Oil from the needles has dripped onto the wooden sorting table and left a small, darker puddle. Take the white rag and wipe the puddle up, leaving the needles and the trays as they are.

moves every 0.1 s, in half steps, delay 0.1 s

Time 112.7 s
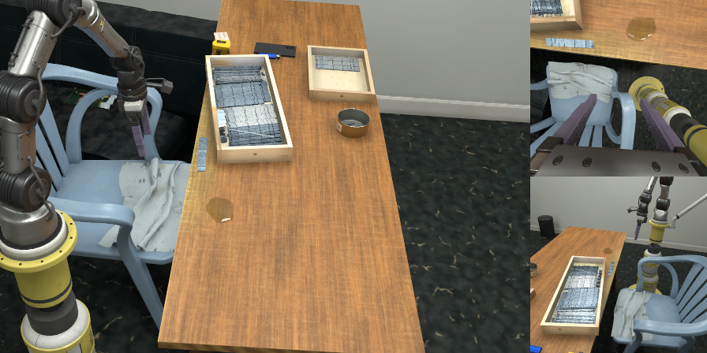C541 R434750560512599500500500400080e406635515

hold
R498504507501508502500
R493510519504522505500
R486520533506538508500
R480528548511554509500
R477534559512562511500
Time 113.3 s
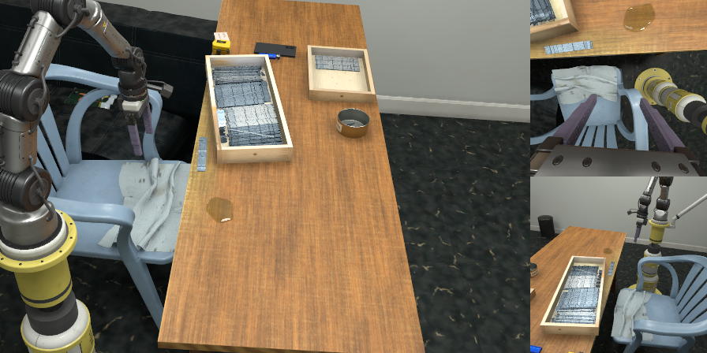C541 R431755568507600503472504404080e408638521

R477534562513562512500
R477534562513564512500
R475534563516564513500
R478536563516564513500
R479536562516564513500
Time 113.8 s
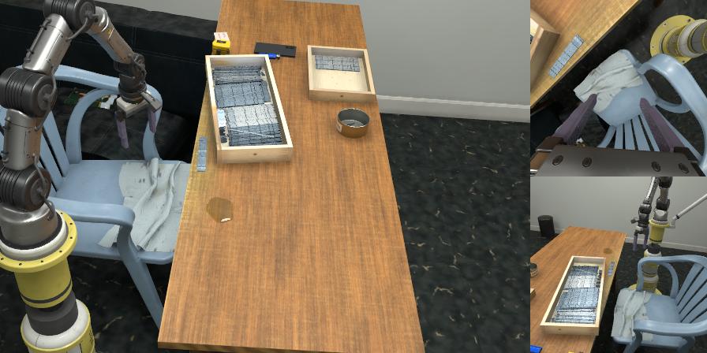C541 R425764585500599514421509440080e409647532

R478538561516566513500
R480540559518566511500
R483544557518566511500
R484546553518568511500
R483550548515558508500
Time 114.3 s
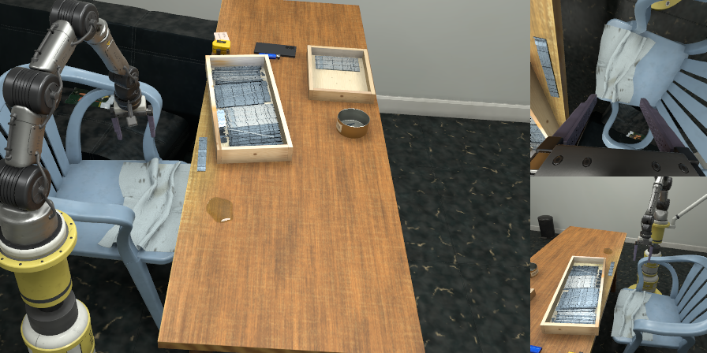C541 R420776601503596529400503500080e407658542

R485556544512544505500
R487568540508526504500
R486580539504508502500
R485592531503498500500
R488602520503496500500
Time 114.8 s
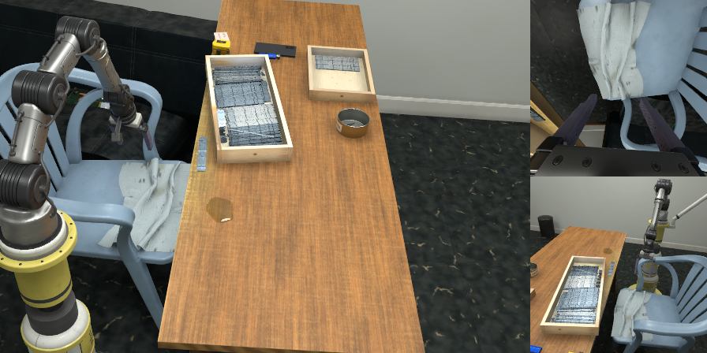C541 R417794612507594534402500521080e404671552

R492606512
R495606507
R494606502500498500500
R494606502
R496600501
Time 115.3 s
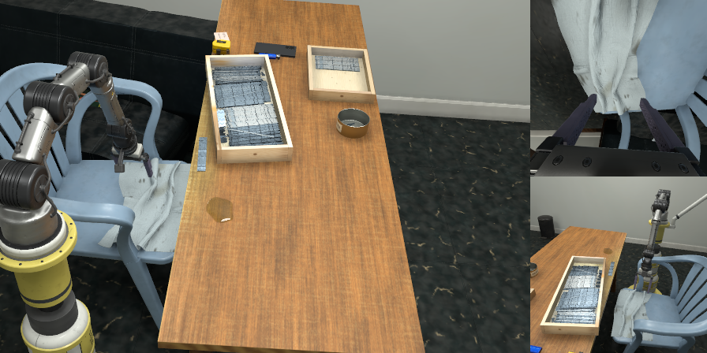C541 R415827615507594534402500519080e404703561

R496592501
R497572503
R498546501
R500522500
R500508500
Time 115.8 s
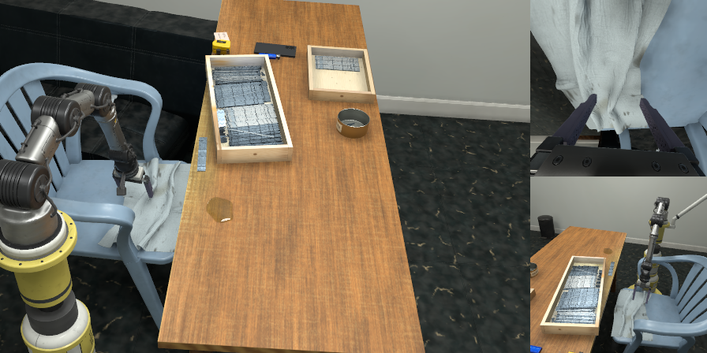C541 R414844615506594534402500519080e404720561

hold
hold
R501510502
R500524503
R500540506
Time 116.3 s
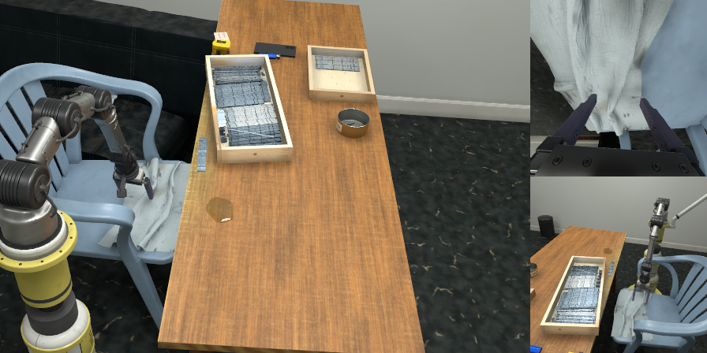C541 R414846615506594534402500519080e404721561

R501552510502498499500
R502552509
R502542509
R502532506
R501524504
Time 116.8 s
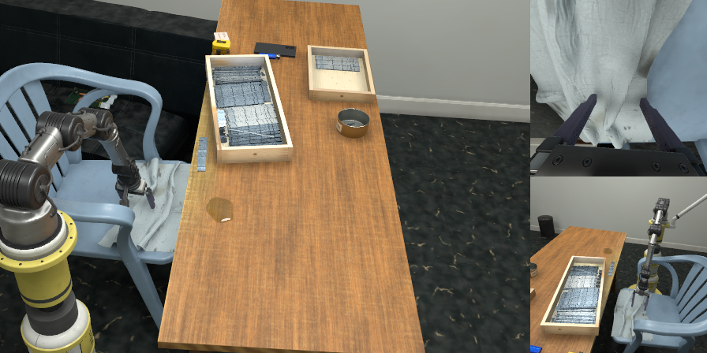C541 R414858617507593535402500518080e404736559

R500514503
hold
hold
R500508494500500500490
R500508494500500500490
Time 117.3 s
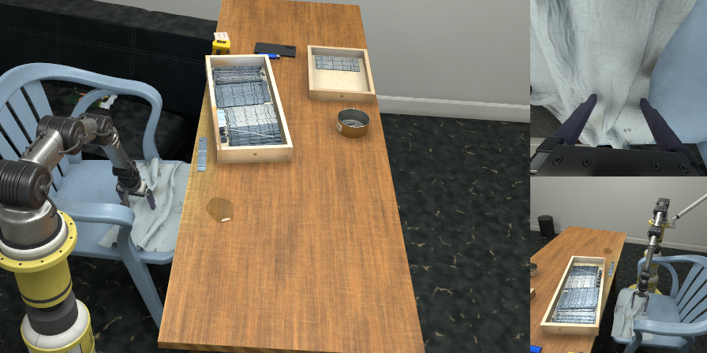C541 R414860619506593536402500518079e403739559

R502508493497500500490
R502508493497500500490
R499508493498500501490
R499508493500500500490
R501508492499500498490
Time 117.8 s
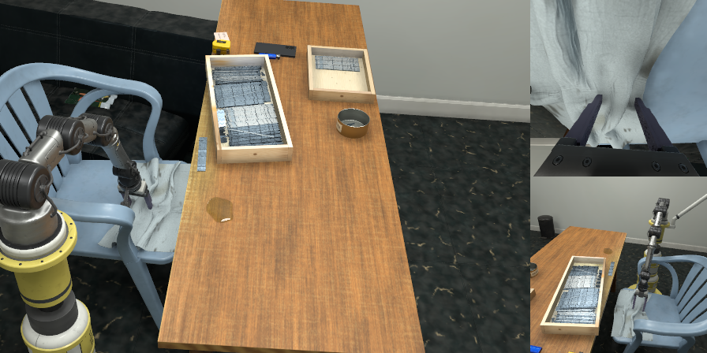C541 R415860619506593536402500518051e404739559

R499508493497500500490
R499508493497500500490
R499508493498500501490
R501508492498500501490
R502508493497500500490
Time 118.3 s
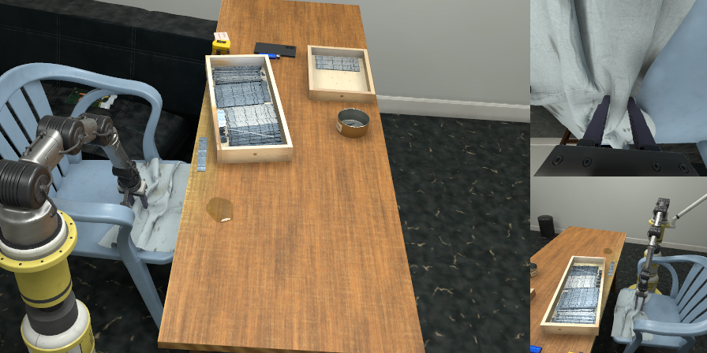C541 R414860619506593536402500518030e404739559

R500508494499500498490
R499508493499500498490
R499508493498502501490
R499508493498502501494
R501508492497500500494
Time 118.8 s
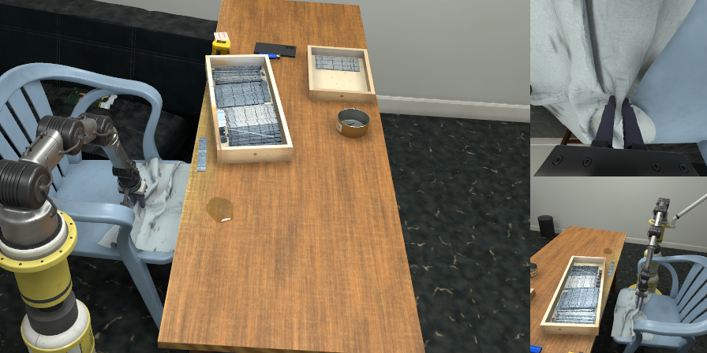C541 R414860619507593536402500519007e403739559

hold
hold
hold
R499494493
R499478493
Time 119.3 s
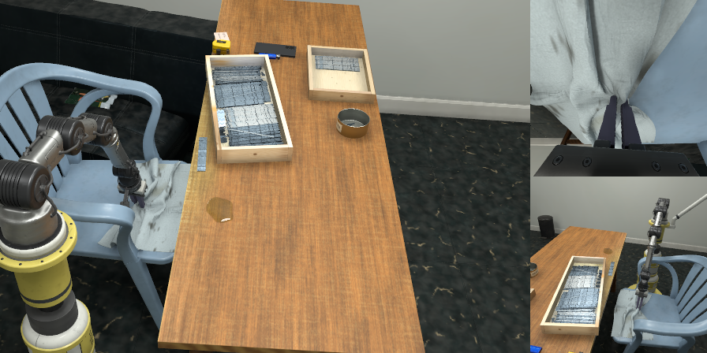C541 R414860618507593535402500519007e403738559

R502448499
R502424499
R500406497500500500500
R499398496
R499396496
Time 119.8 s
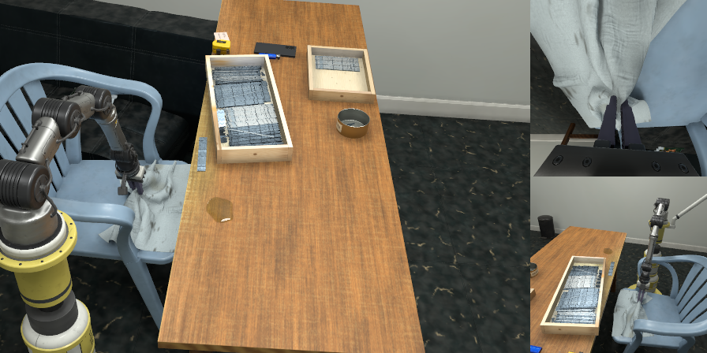C541 R414838617507593536402500518007e404715562

R499396496
R499396498
R499396498
R500396497
R500396497
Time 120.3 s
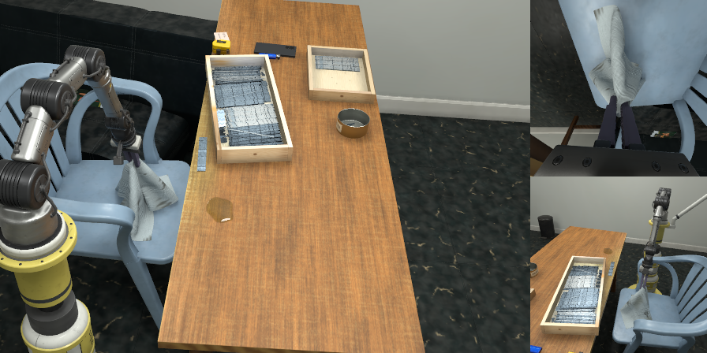C541 R414809616507593535402500518007e403687558

R499396496
R500396497
R502396496
R505396493
R508398491498502501500
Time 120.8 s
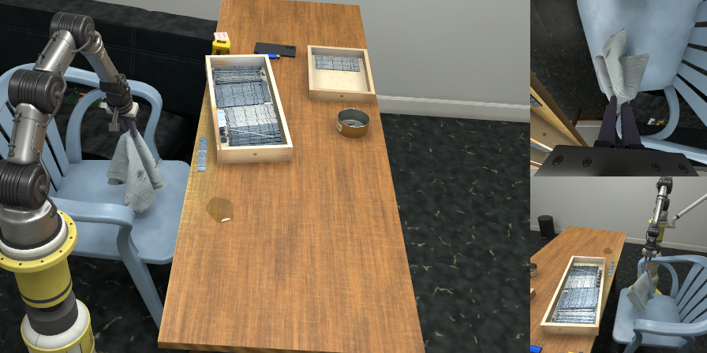C541 R414782615507593535402500518007e402668550

R509398489
R511398488499502498500
R514398486499504498500
R515398484498506501500
R517398483498504501500
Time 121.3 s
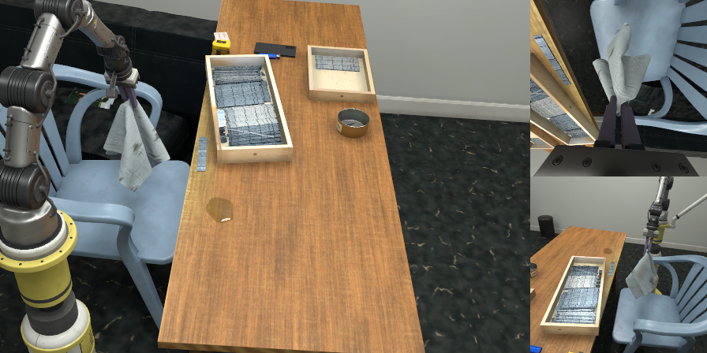C541 R418751611508594534402500522007e401646534

R519400482500504500500
R519402482500504500500
R520408483497504500500
R517418486497504500500
R512442490500504500500
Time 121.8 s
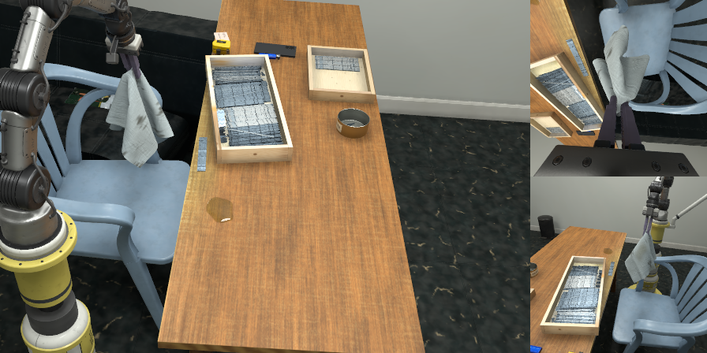C541 R423725606509594533403500525007e400634521

R508466494
R503484497
hold
hold
hold
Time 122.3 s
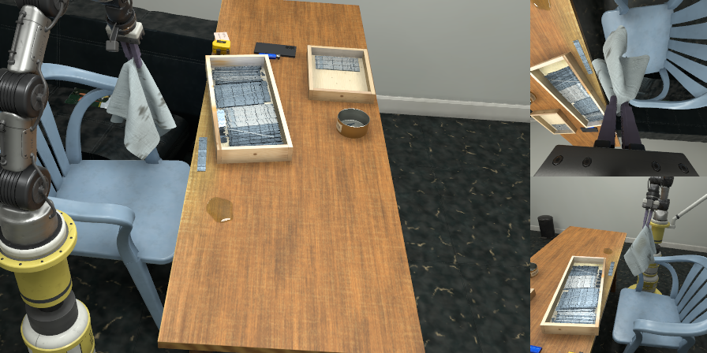C541 R424720605509594533404500526007e400633519

hold
hold
hold
hold
hold
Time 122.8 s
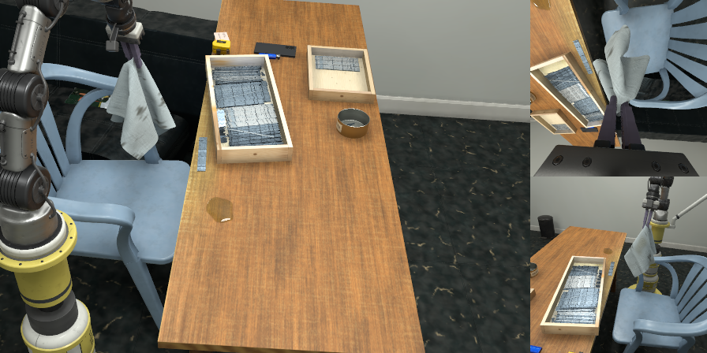C541 R424720605509594533404500526007e400633519

hold
hold
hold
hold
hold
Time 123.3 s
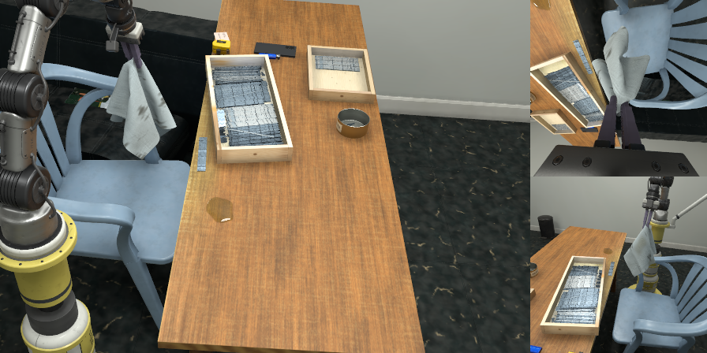C541 R424720605509594533404500526007e400633519

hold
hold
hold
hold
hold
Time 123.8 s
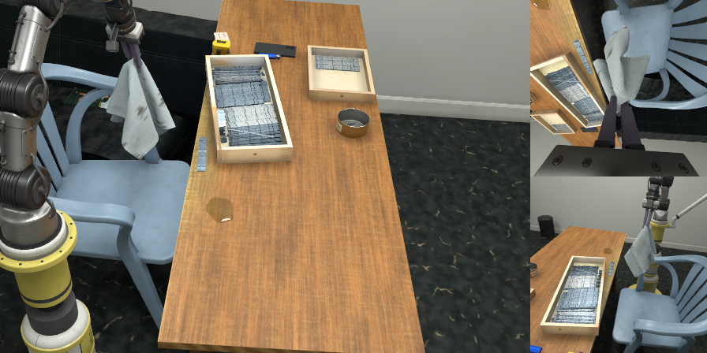C541 R424720605509594533404500526007e400633519

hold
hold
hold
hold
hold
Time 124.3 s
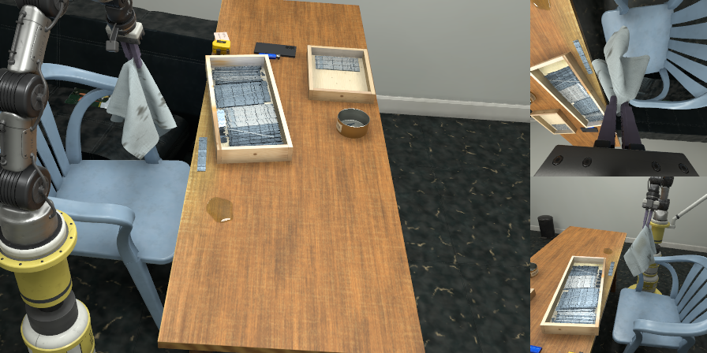C541 R424720605509594533404500526007e400633519

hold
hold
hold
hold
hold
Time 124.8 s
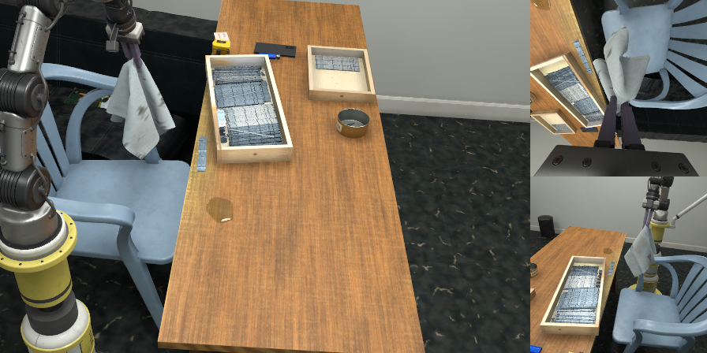C541 R424720605509594533404500526007e400633519

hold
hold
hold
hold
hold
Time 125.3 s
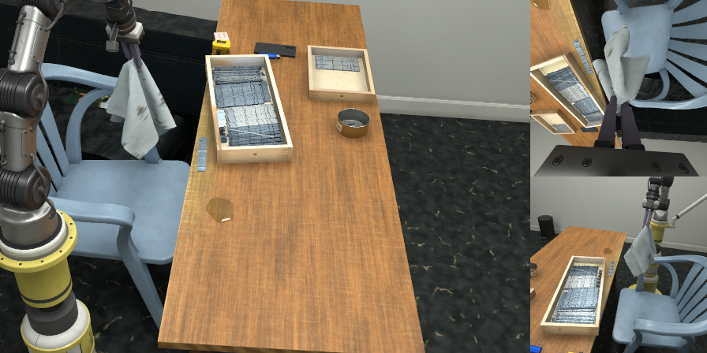C541 R424720605509594533404500526007e400633519

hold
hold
R508496491500502500500
R516490479500506500500
R530478461498510501500
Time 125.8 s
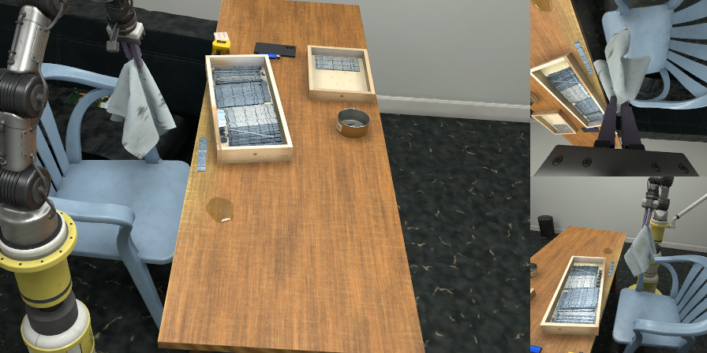C541 R426719603510594533404500528007e400632517

R546470446497512500500
R556466434497516500500
R560468425497520500500
R566474423498522501500
R571482424498522501500
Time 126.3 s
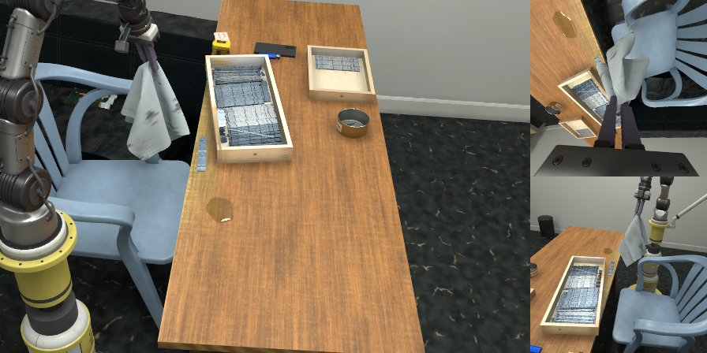C541 R441711584514594530410500544007e402626504

R574492427497524500500
R577500430497526500500
R579504430499526498500
R579508430499526498500
R578512431500526500500
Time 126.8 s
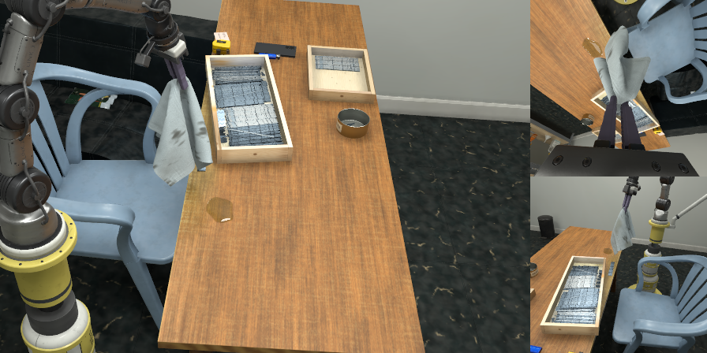C541 R462710564520595525423500564007e406625496

R575518431500526500500
R569536436499524498500
R563556444499520498500
R547574460499514498500
R530588474499510498500
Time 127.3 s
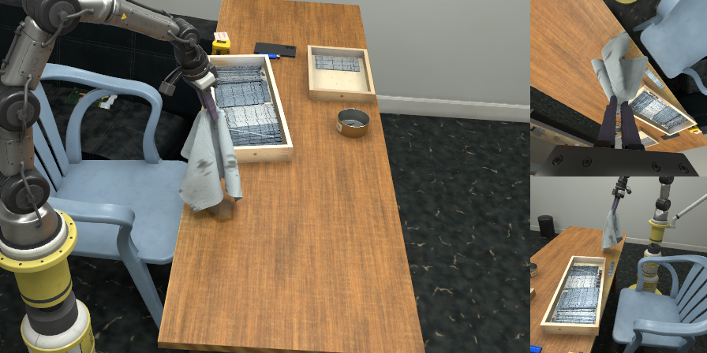C541 R479720548525595521437500578007e412626494

R517596486500506500500
R508598494
R505598496
R502598496499502498500
R502600496
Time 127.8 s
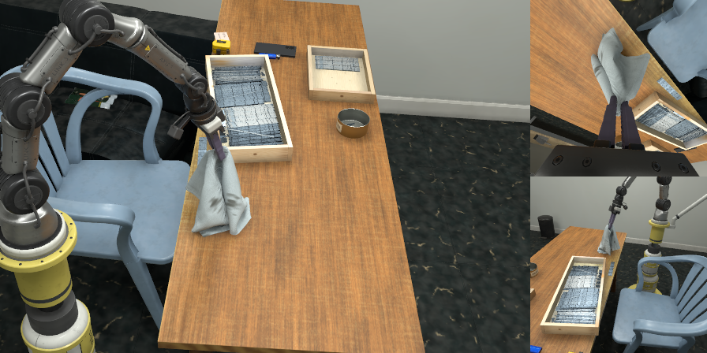C541 R482750545525595519440500580007e427638503

R503600497
R503598497502502499500
R503596497
R503584497
R502572499e538548526
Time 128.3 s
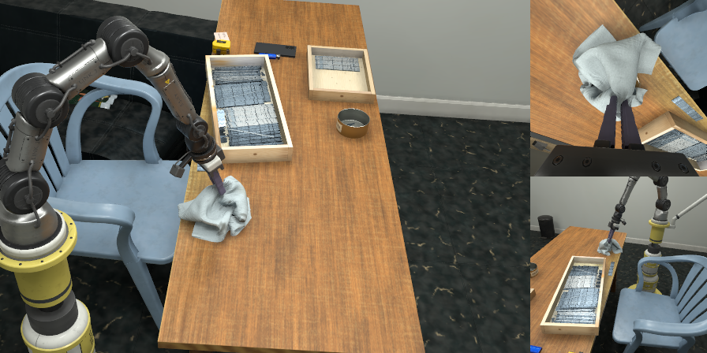C541 R483777544526595519441500581007e439653512

R502558499e536538524
R500548497e528532521
R500538500
R500528500
R500516500
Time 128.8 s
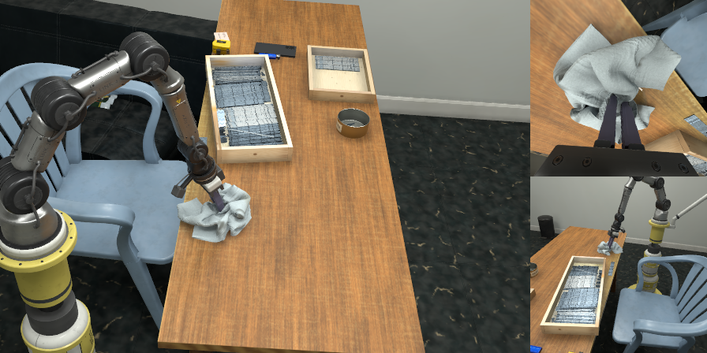C541 R483789544527594519441500581007e446662517

hold
hold
hold
R497510515498496501500
R497510537500494500500
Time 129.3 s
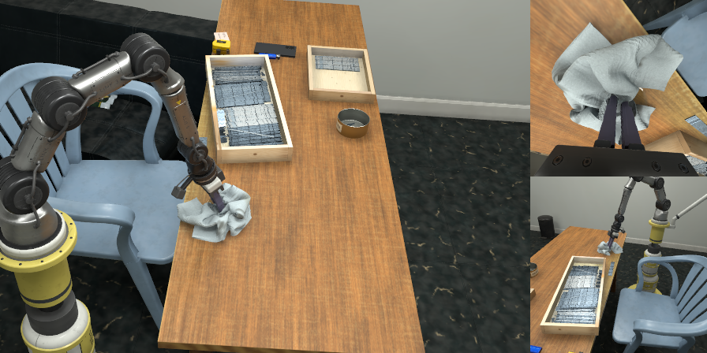C541 R483789544527594519441500581007e446662517

R496510561500490500500
R491510573500486500500
R467510551500486500500
R440510519498488501500
R428510480
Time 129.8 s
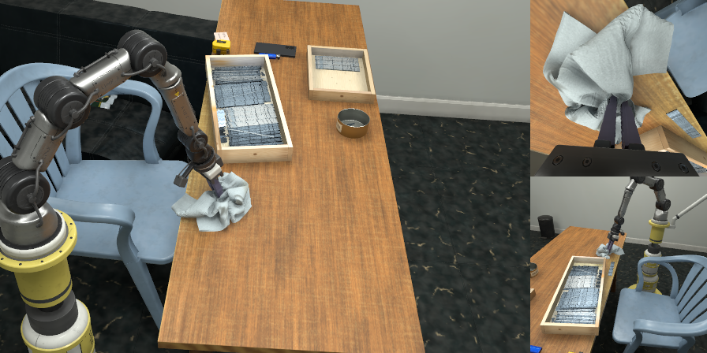C541 R478789558525594523432500573007e442663524

R432512448497498505500
R449512425495504507500e500486482
R472512414495512507500e515490474
R508510420495518504500
R541510437497520503500
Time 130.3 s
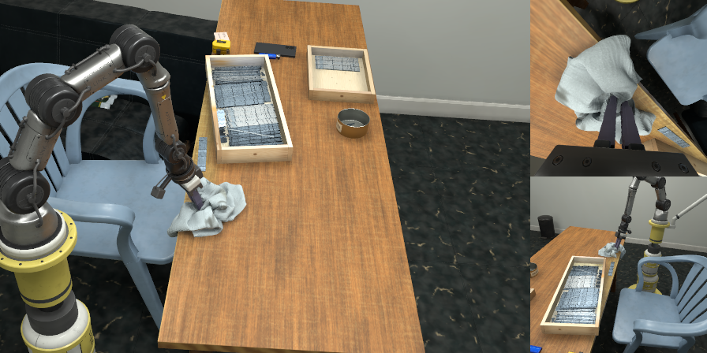C541 R471789541525595520437500578007e442659518

R565510471498516501500
R576510506499510498500
R572508536500502497500
R561508556500496497500
R538508573502492499500
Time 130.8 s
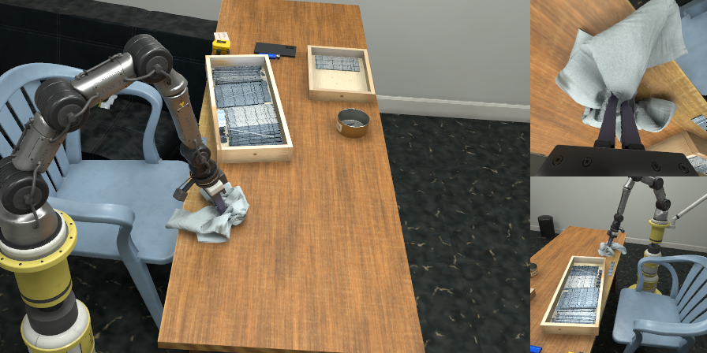C541 R488789545527595519442500582007e448663517

R512508576502488499500e505518543
R474508559502484499500e496504545
R438508535500484500500e481494537
R422510501497488503500e476488521
R420510468e480484507
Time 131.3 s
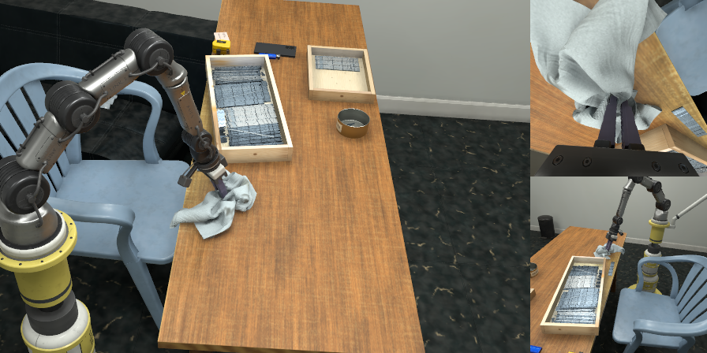C541 R483789558526594523434500575007e446663525

R430510442497500505500
R447510425497504505500
R476510416495512504500
R503510416495518504500
R538508439497518503500
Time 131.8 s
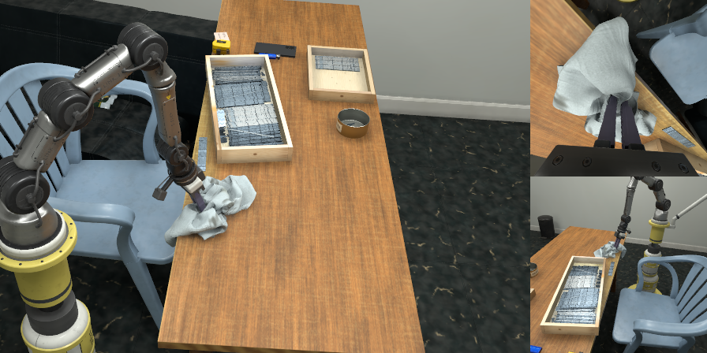C541 R472789540526595520439500579007e445658519

R565508468498516501500
R576508506
R574508534499504498500
R561508556500498497500
R542508572503492497500
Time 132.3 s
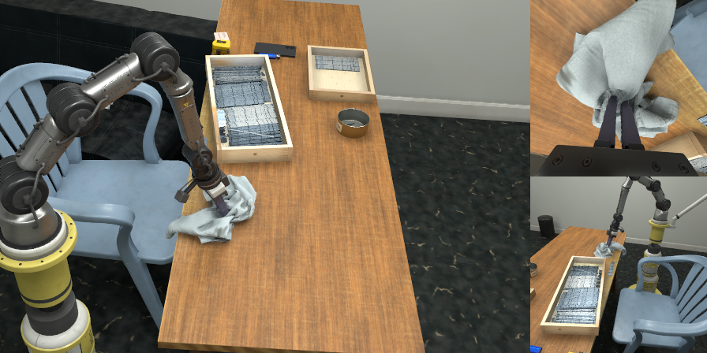C541 R488789541527595518445500583007e451661516

R509508576502488499500
R475508569502484499500
R441508539500484500500
R422508504497488503500
R420508471
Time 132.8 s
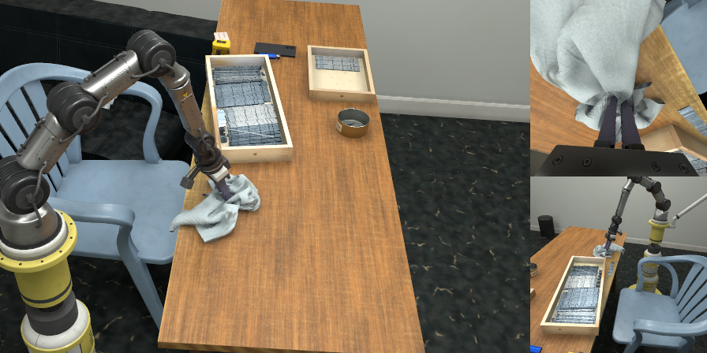C541 R482789556526594522435500576007e446663524

R428508446497500505500
R446508428497506505500
R470508418497510505500
R506508421498516504500
R539508435497520503500
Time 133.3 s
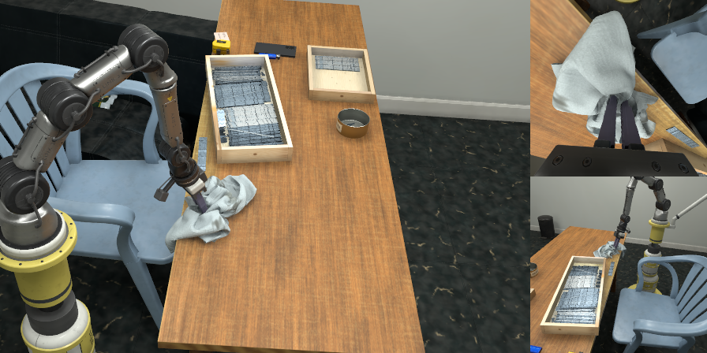C541 R474789539526595520440500580007e446659518

R561508467498516501500
R571508500500510500500
R563508515499506498500
R544508518
R523508512
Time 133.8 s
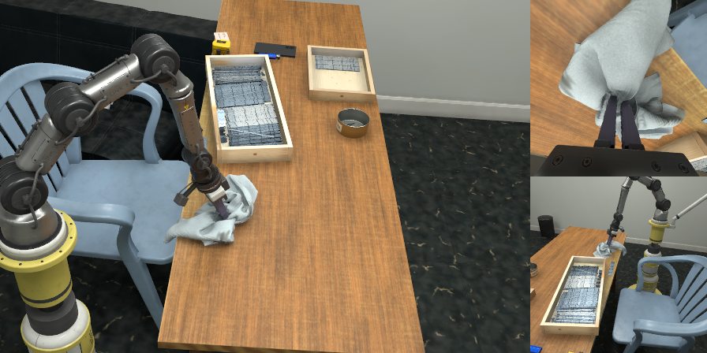C541 R488789537527595517447500585007e452661514

R510508505502500499500
hold
hold
R510508515500498500500
R519508531500496497500
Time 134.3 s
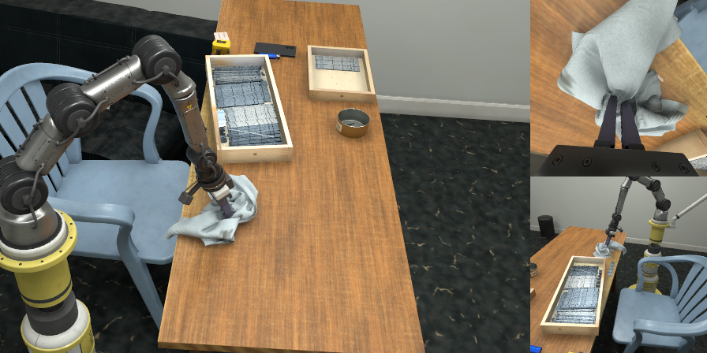C541 R490789539527595517447500585007e452662515

R521508556500492497500
R514508572502488499500
R483508570502486499500
R447508552500484500500
R425508517497488503500
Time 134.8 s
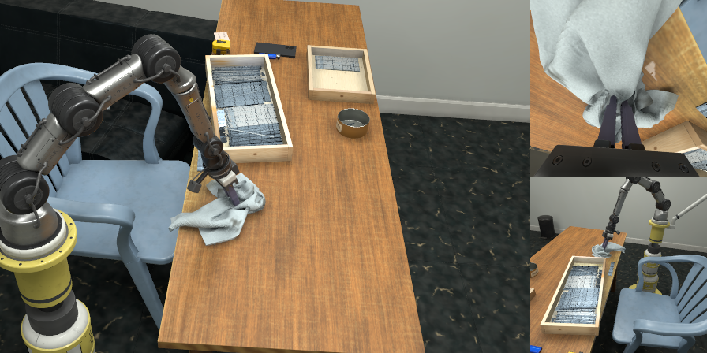C541 R489789554527594521438500578007e449664522

R416508482498492504500
R423508453497498505500
R440508433497504505500
R467508418497510505500
R493508414497516505500
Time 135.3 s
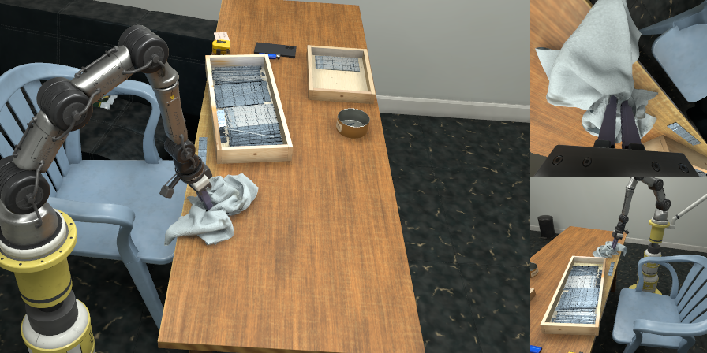C541 R474789542526595520438500579007e445659519

R528508434497518503500
R559508461498518501500
R574508495500512500500
R576508525
R567508551500498497500
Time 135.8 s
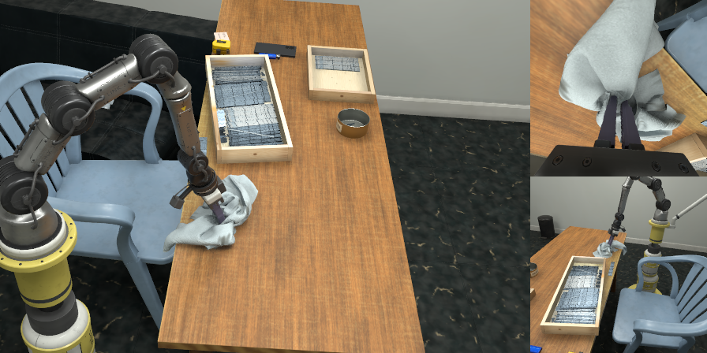C541 R488790536527595517448500585007e452661513

R550508568502494496500
R518508577500488497500
R485508575502484499500
R448508547500486500500e483498538
R422508514498488501500e478486527
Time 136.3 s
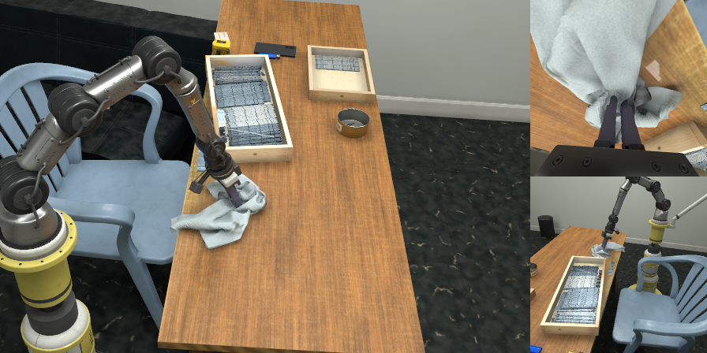C541 R493789552528594520440500580007e451665520

R418508478498492504500
R425508451497498505500
R442508431497506505500
R463508419497510505500
R499508419497516505500
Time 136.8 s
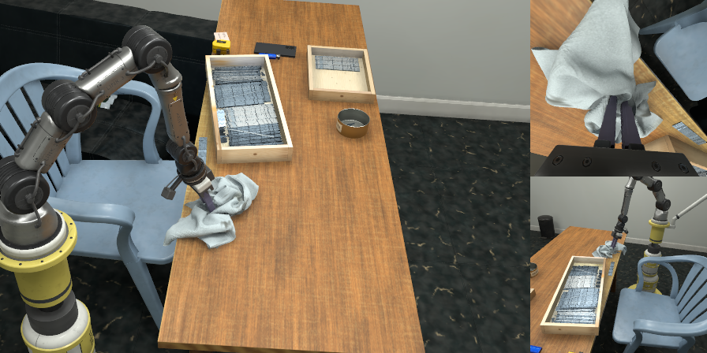C541 R475789540526595520440500580007e447659519

R533508430497520503500
R559508461498516501500
R577508492500512500500
R590506516500508497500
R591506530500506497500
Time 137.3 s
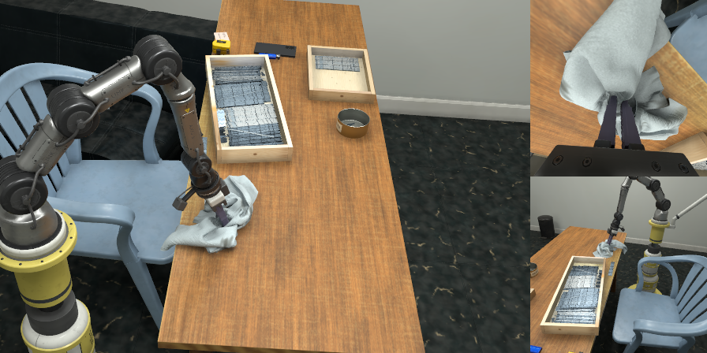C541 R492789533528595516451500587007e454661511

R594506536502504496500
R595506538502502496500
R594506536502502496500
R594506536502502496500
R594506536502504496500
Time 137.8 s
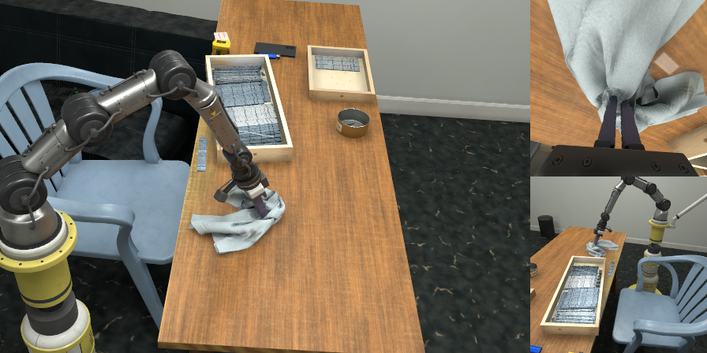C541 R514789541531594516453500588007e459668512

R594506536502504496500
R594506536502502496500
R594506536502502496500
R591504536503502495500
R587504534
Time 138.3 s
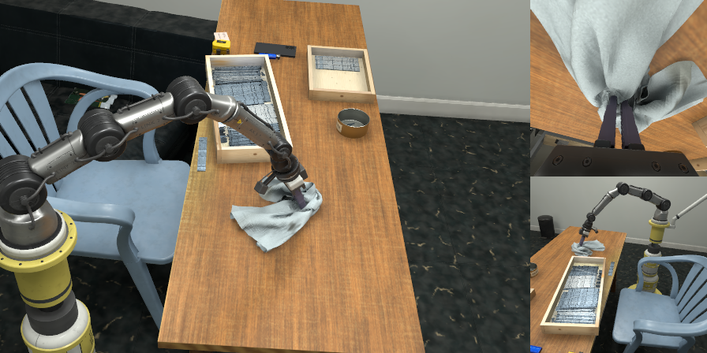C541 R542789552535592517455500589007e468688515

R567504527
R544504518500500497500
R523504509
hold
hold
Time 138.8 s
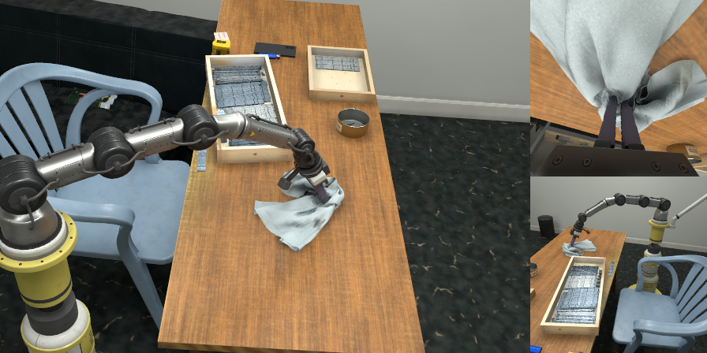C541 R553789556536592518455500589007e471702515

hold
hold
hold
hold
hold
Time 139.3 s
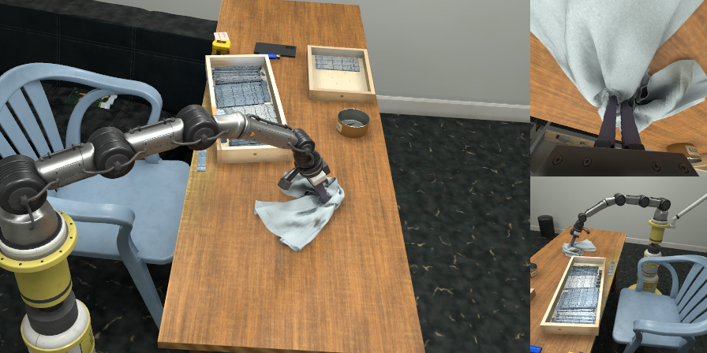C541 R553789556537591518455500589007e471702515

hold
hold
hold
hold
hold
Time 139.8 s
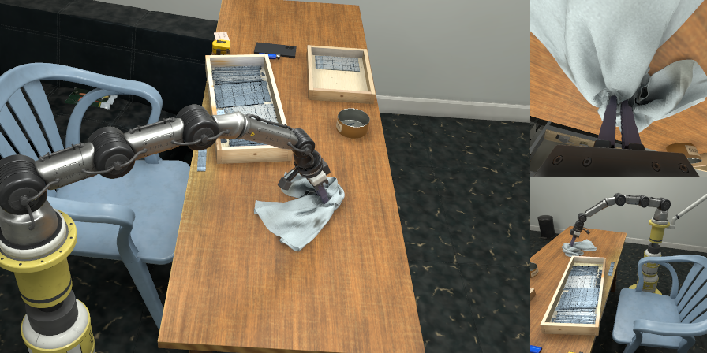C541 R553789556537591518455500589007e471702515

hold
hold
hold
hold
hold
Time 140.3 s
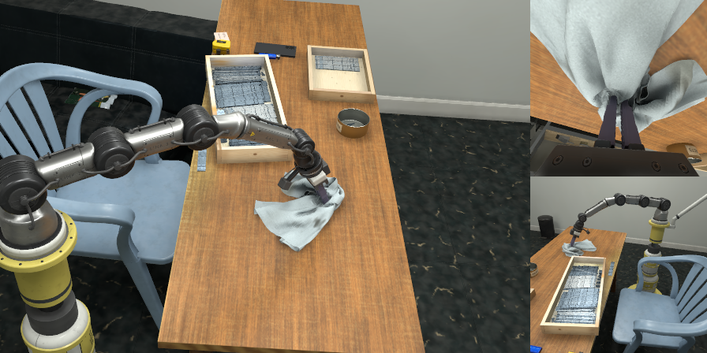C541 R553789556537591518455500589007e471702515

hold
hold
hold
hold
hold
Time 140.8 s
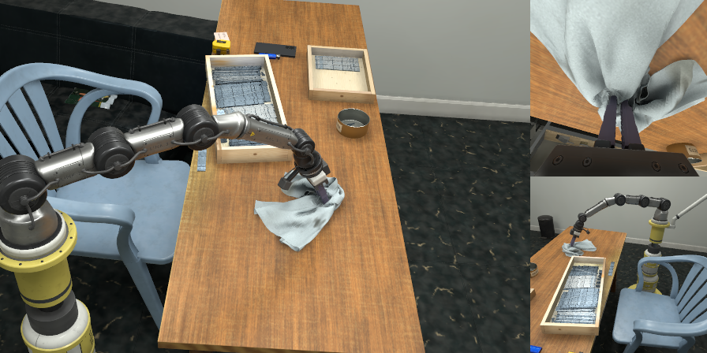C541 R553789556537591518455500589007e471702515

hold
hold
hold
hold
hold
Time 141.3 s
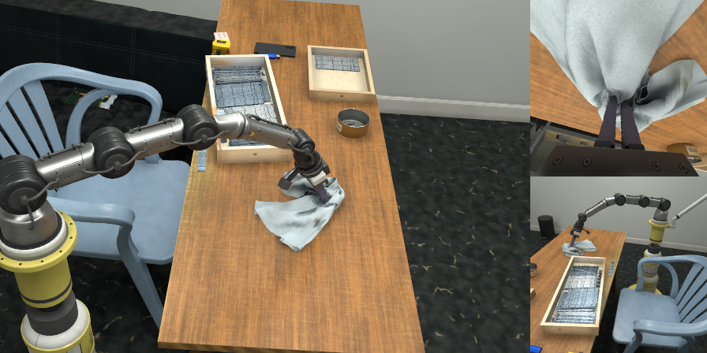C541 R553789556537591518455500589007e471702515

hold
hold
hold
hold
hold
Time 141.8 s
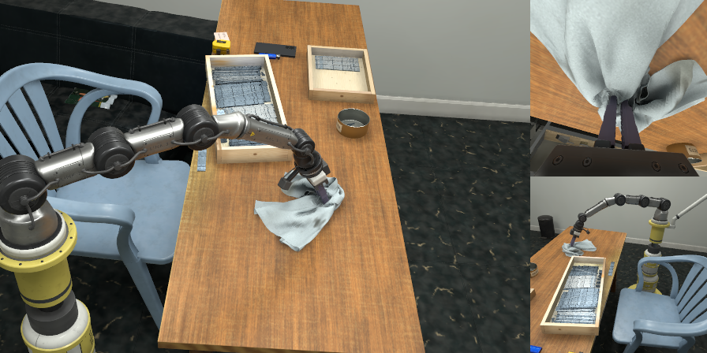C541 R553789556537591518455500589007e471702515

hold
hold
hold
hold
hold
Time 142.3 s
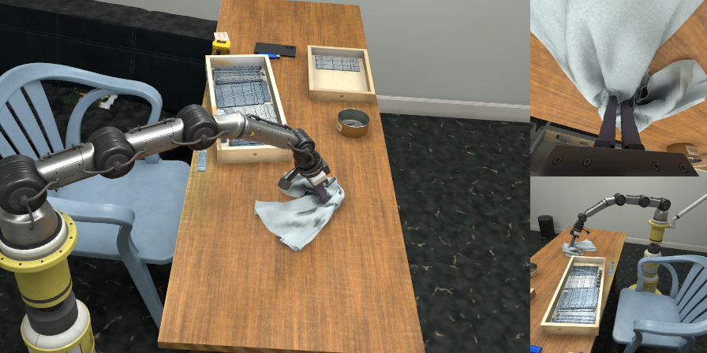C541 R553789556537591518455500589007e471702515

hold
R500502500500500500540
R500498500500500500540
R496490498500500500540
R490478495500500500540
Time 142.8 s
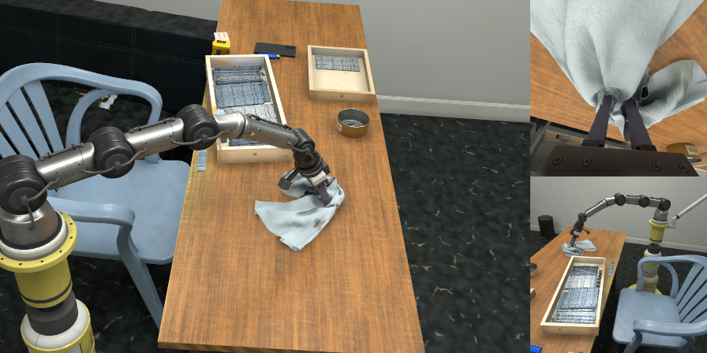C541 R553789556537591518455500589032e471702515

R485458492500500500531
R478440490500500500526
R471426485
R467420483
R470422483
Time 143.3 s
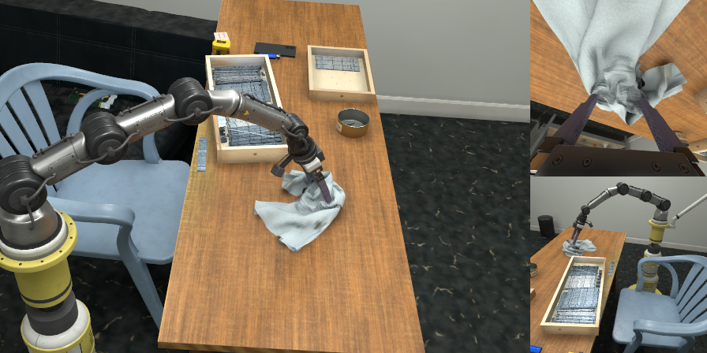C541 R547774553537591518455500589080e467684514

R474436488
R482456491
R489474493
R495488497
hold
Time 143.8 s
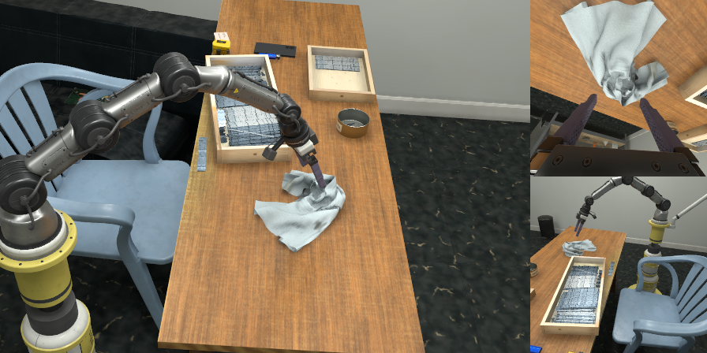C541 R542761550537591518455500589080e461668511

hold
hold
hold
hold
hold
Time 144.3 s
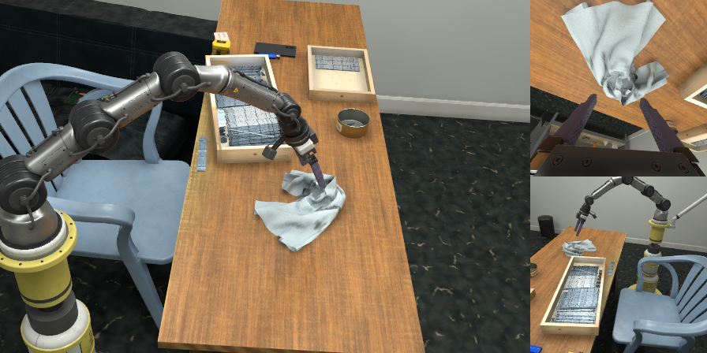C541 R542761551537591518455500589080e461668511

hold
hold
hold
hold
hold
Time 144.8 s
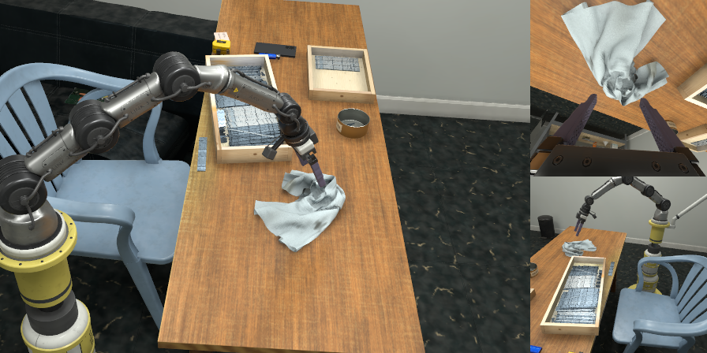C541 R542761551537591518455500589080e461668511

hold
hold
hold
hold
hold
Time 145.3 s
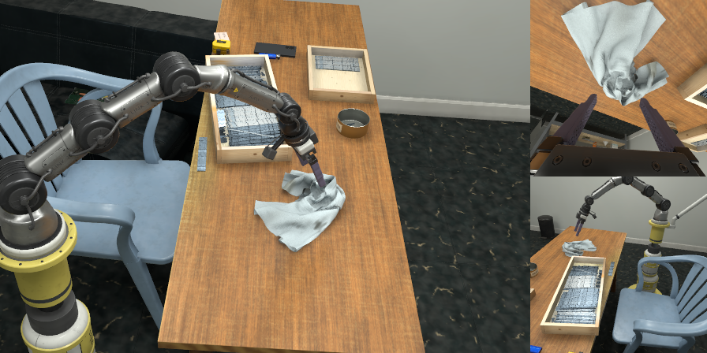C541 R542761551537591518455500589080e461668511

done
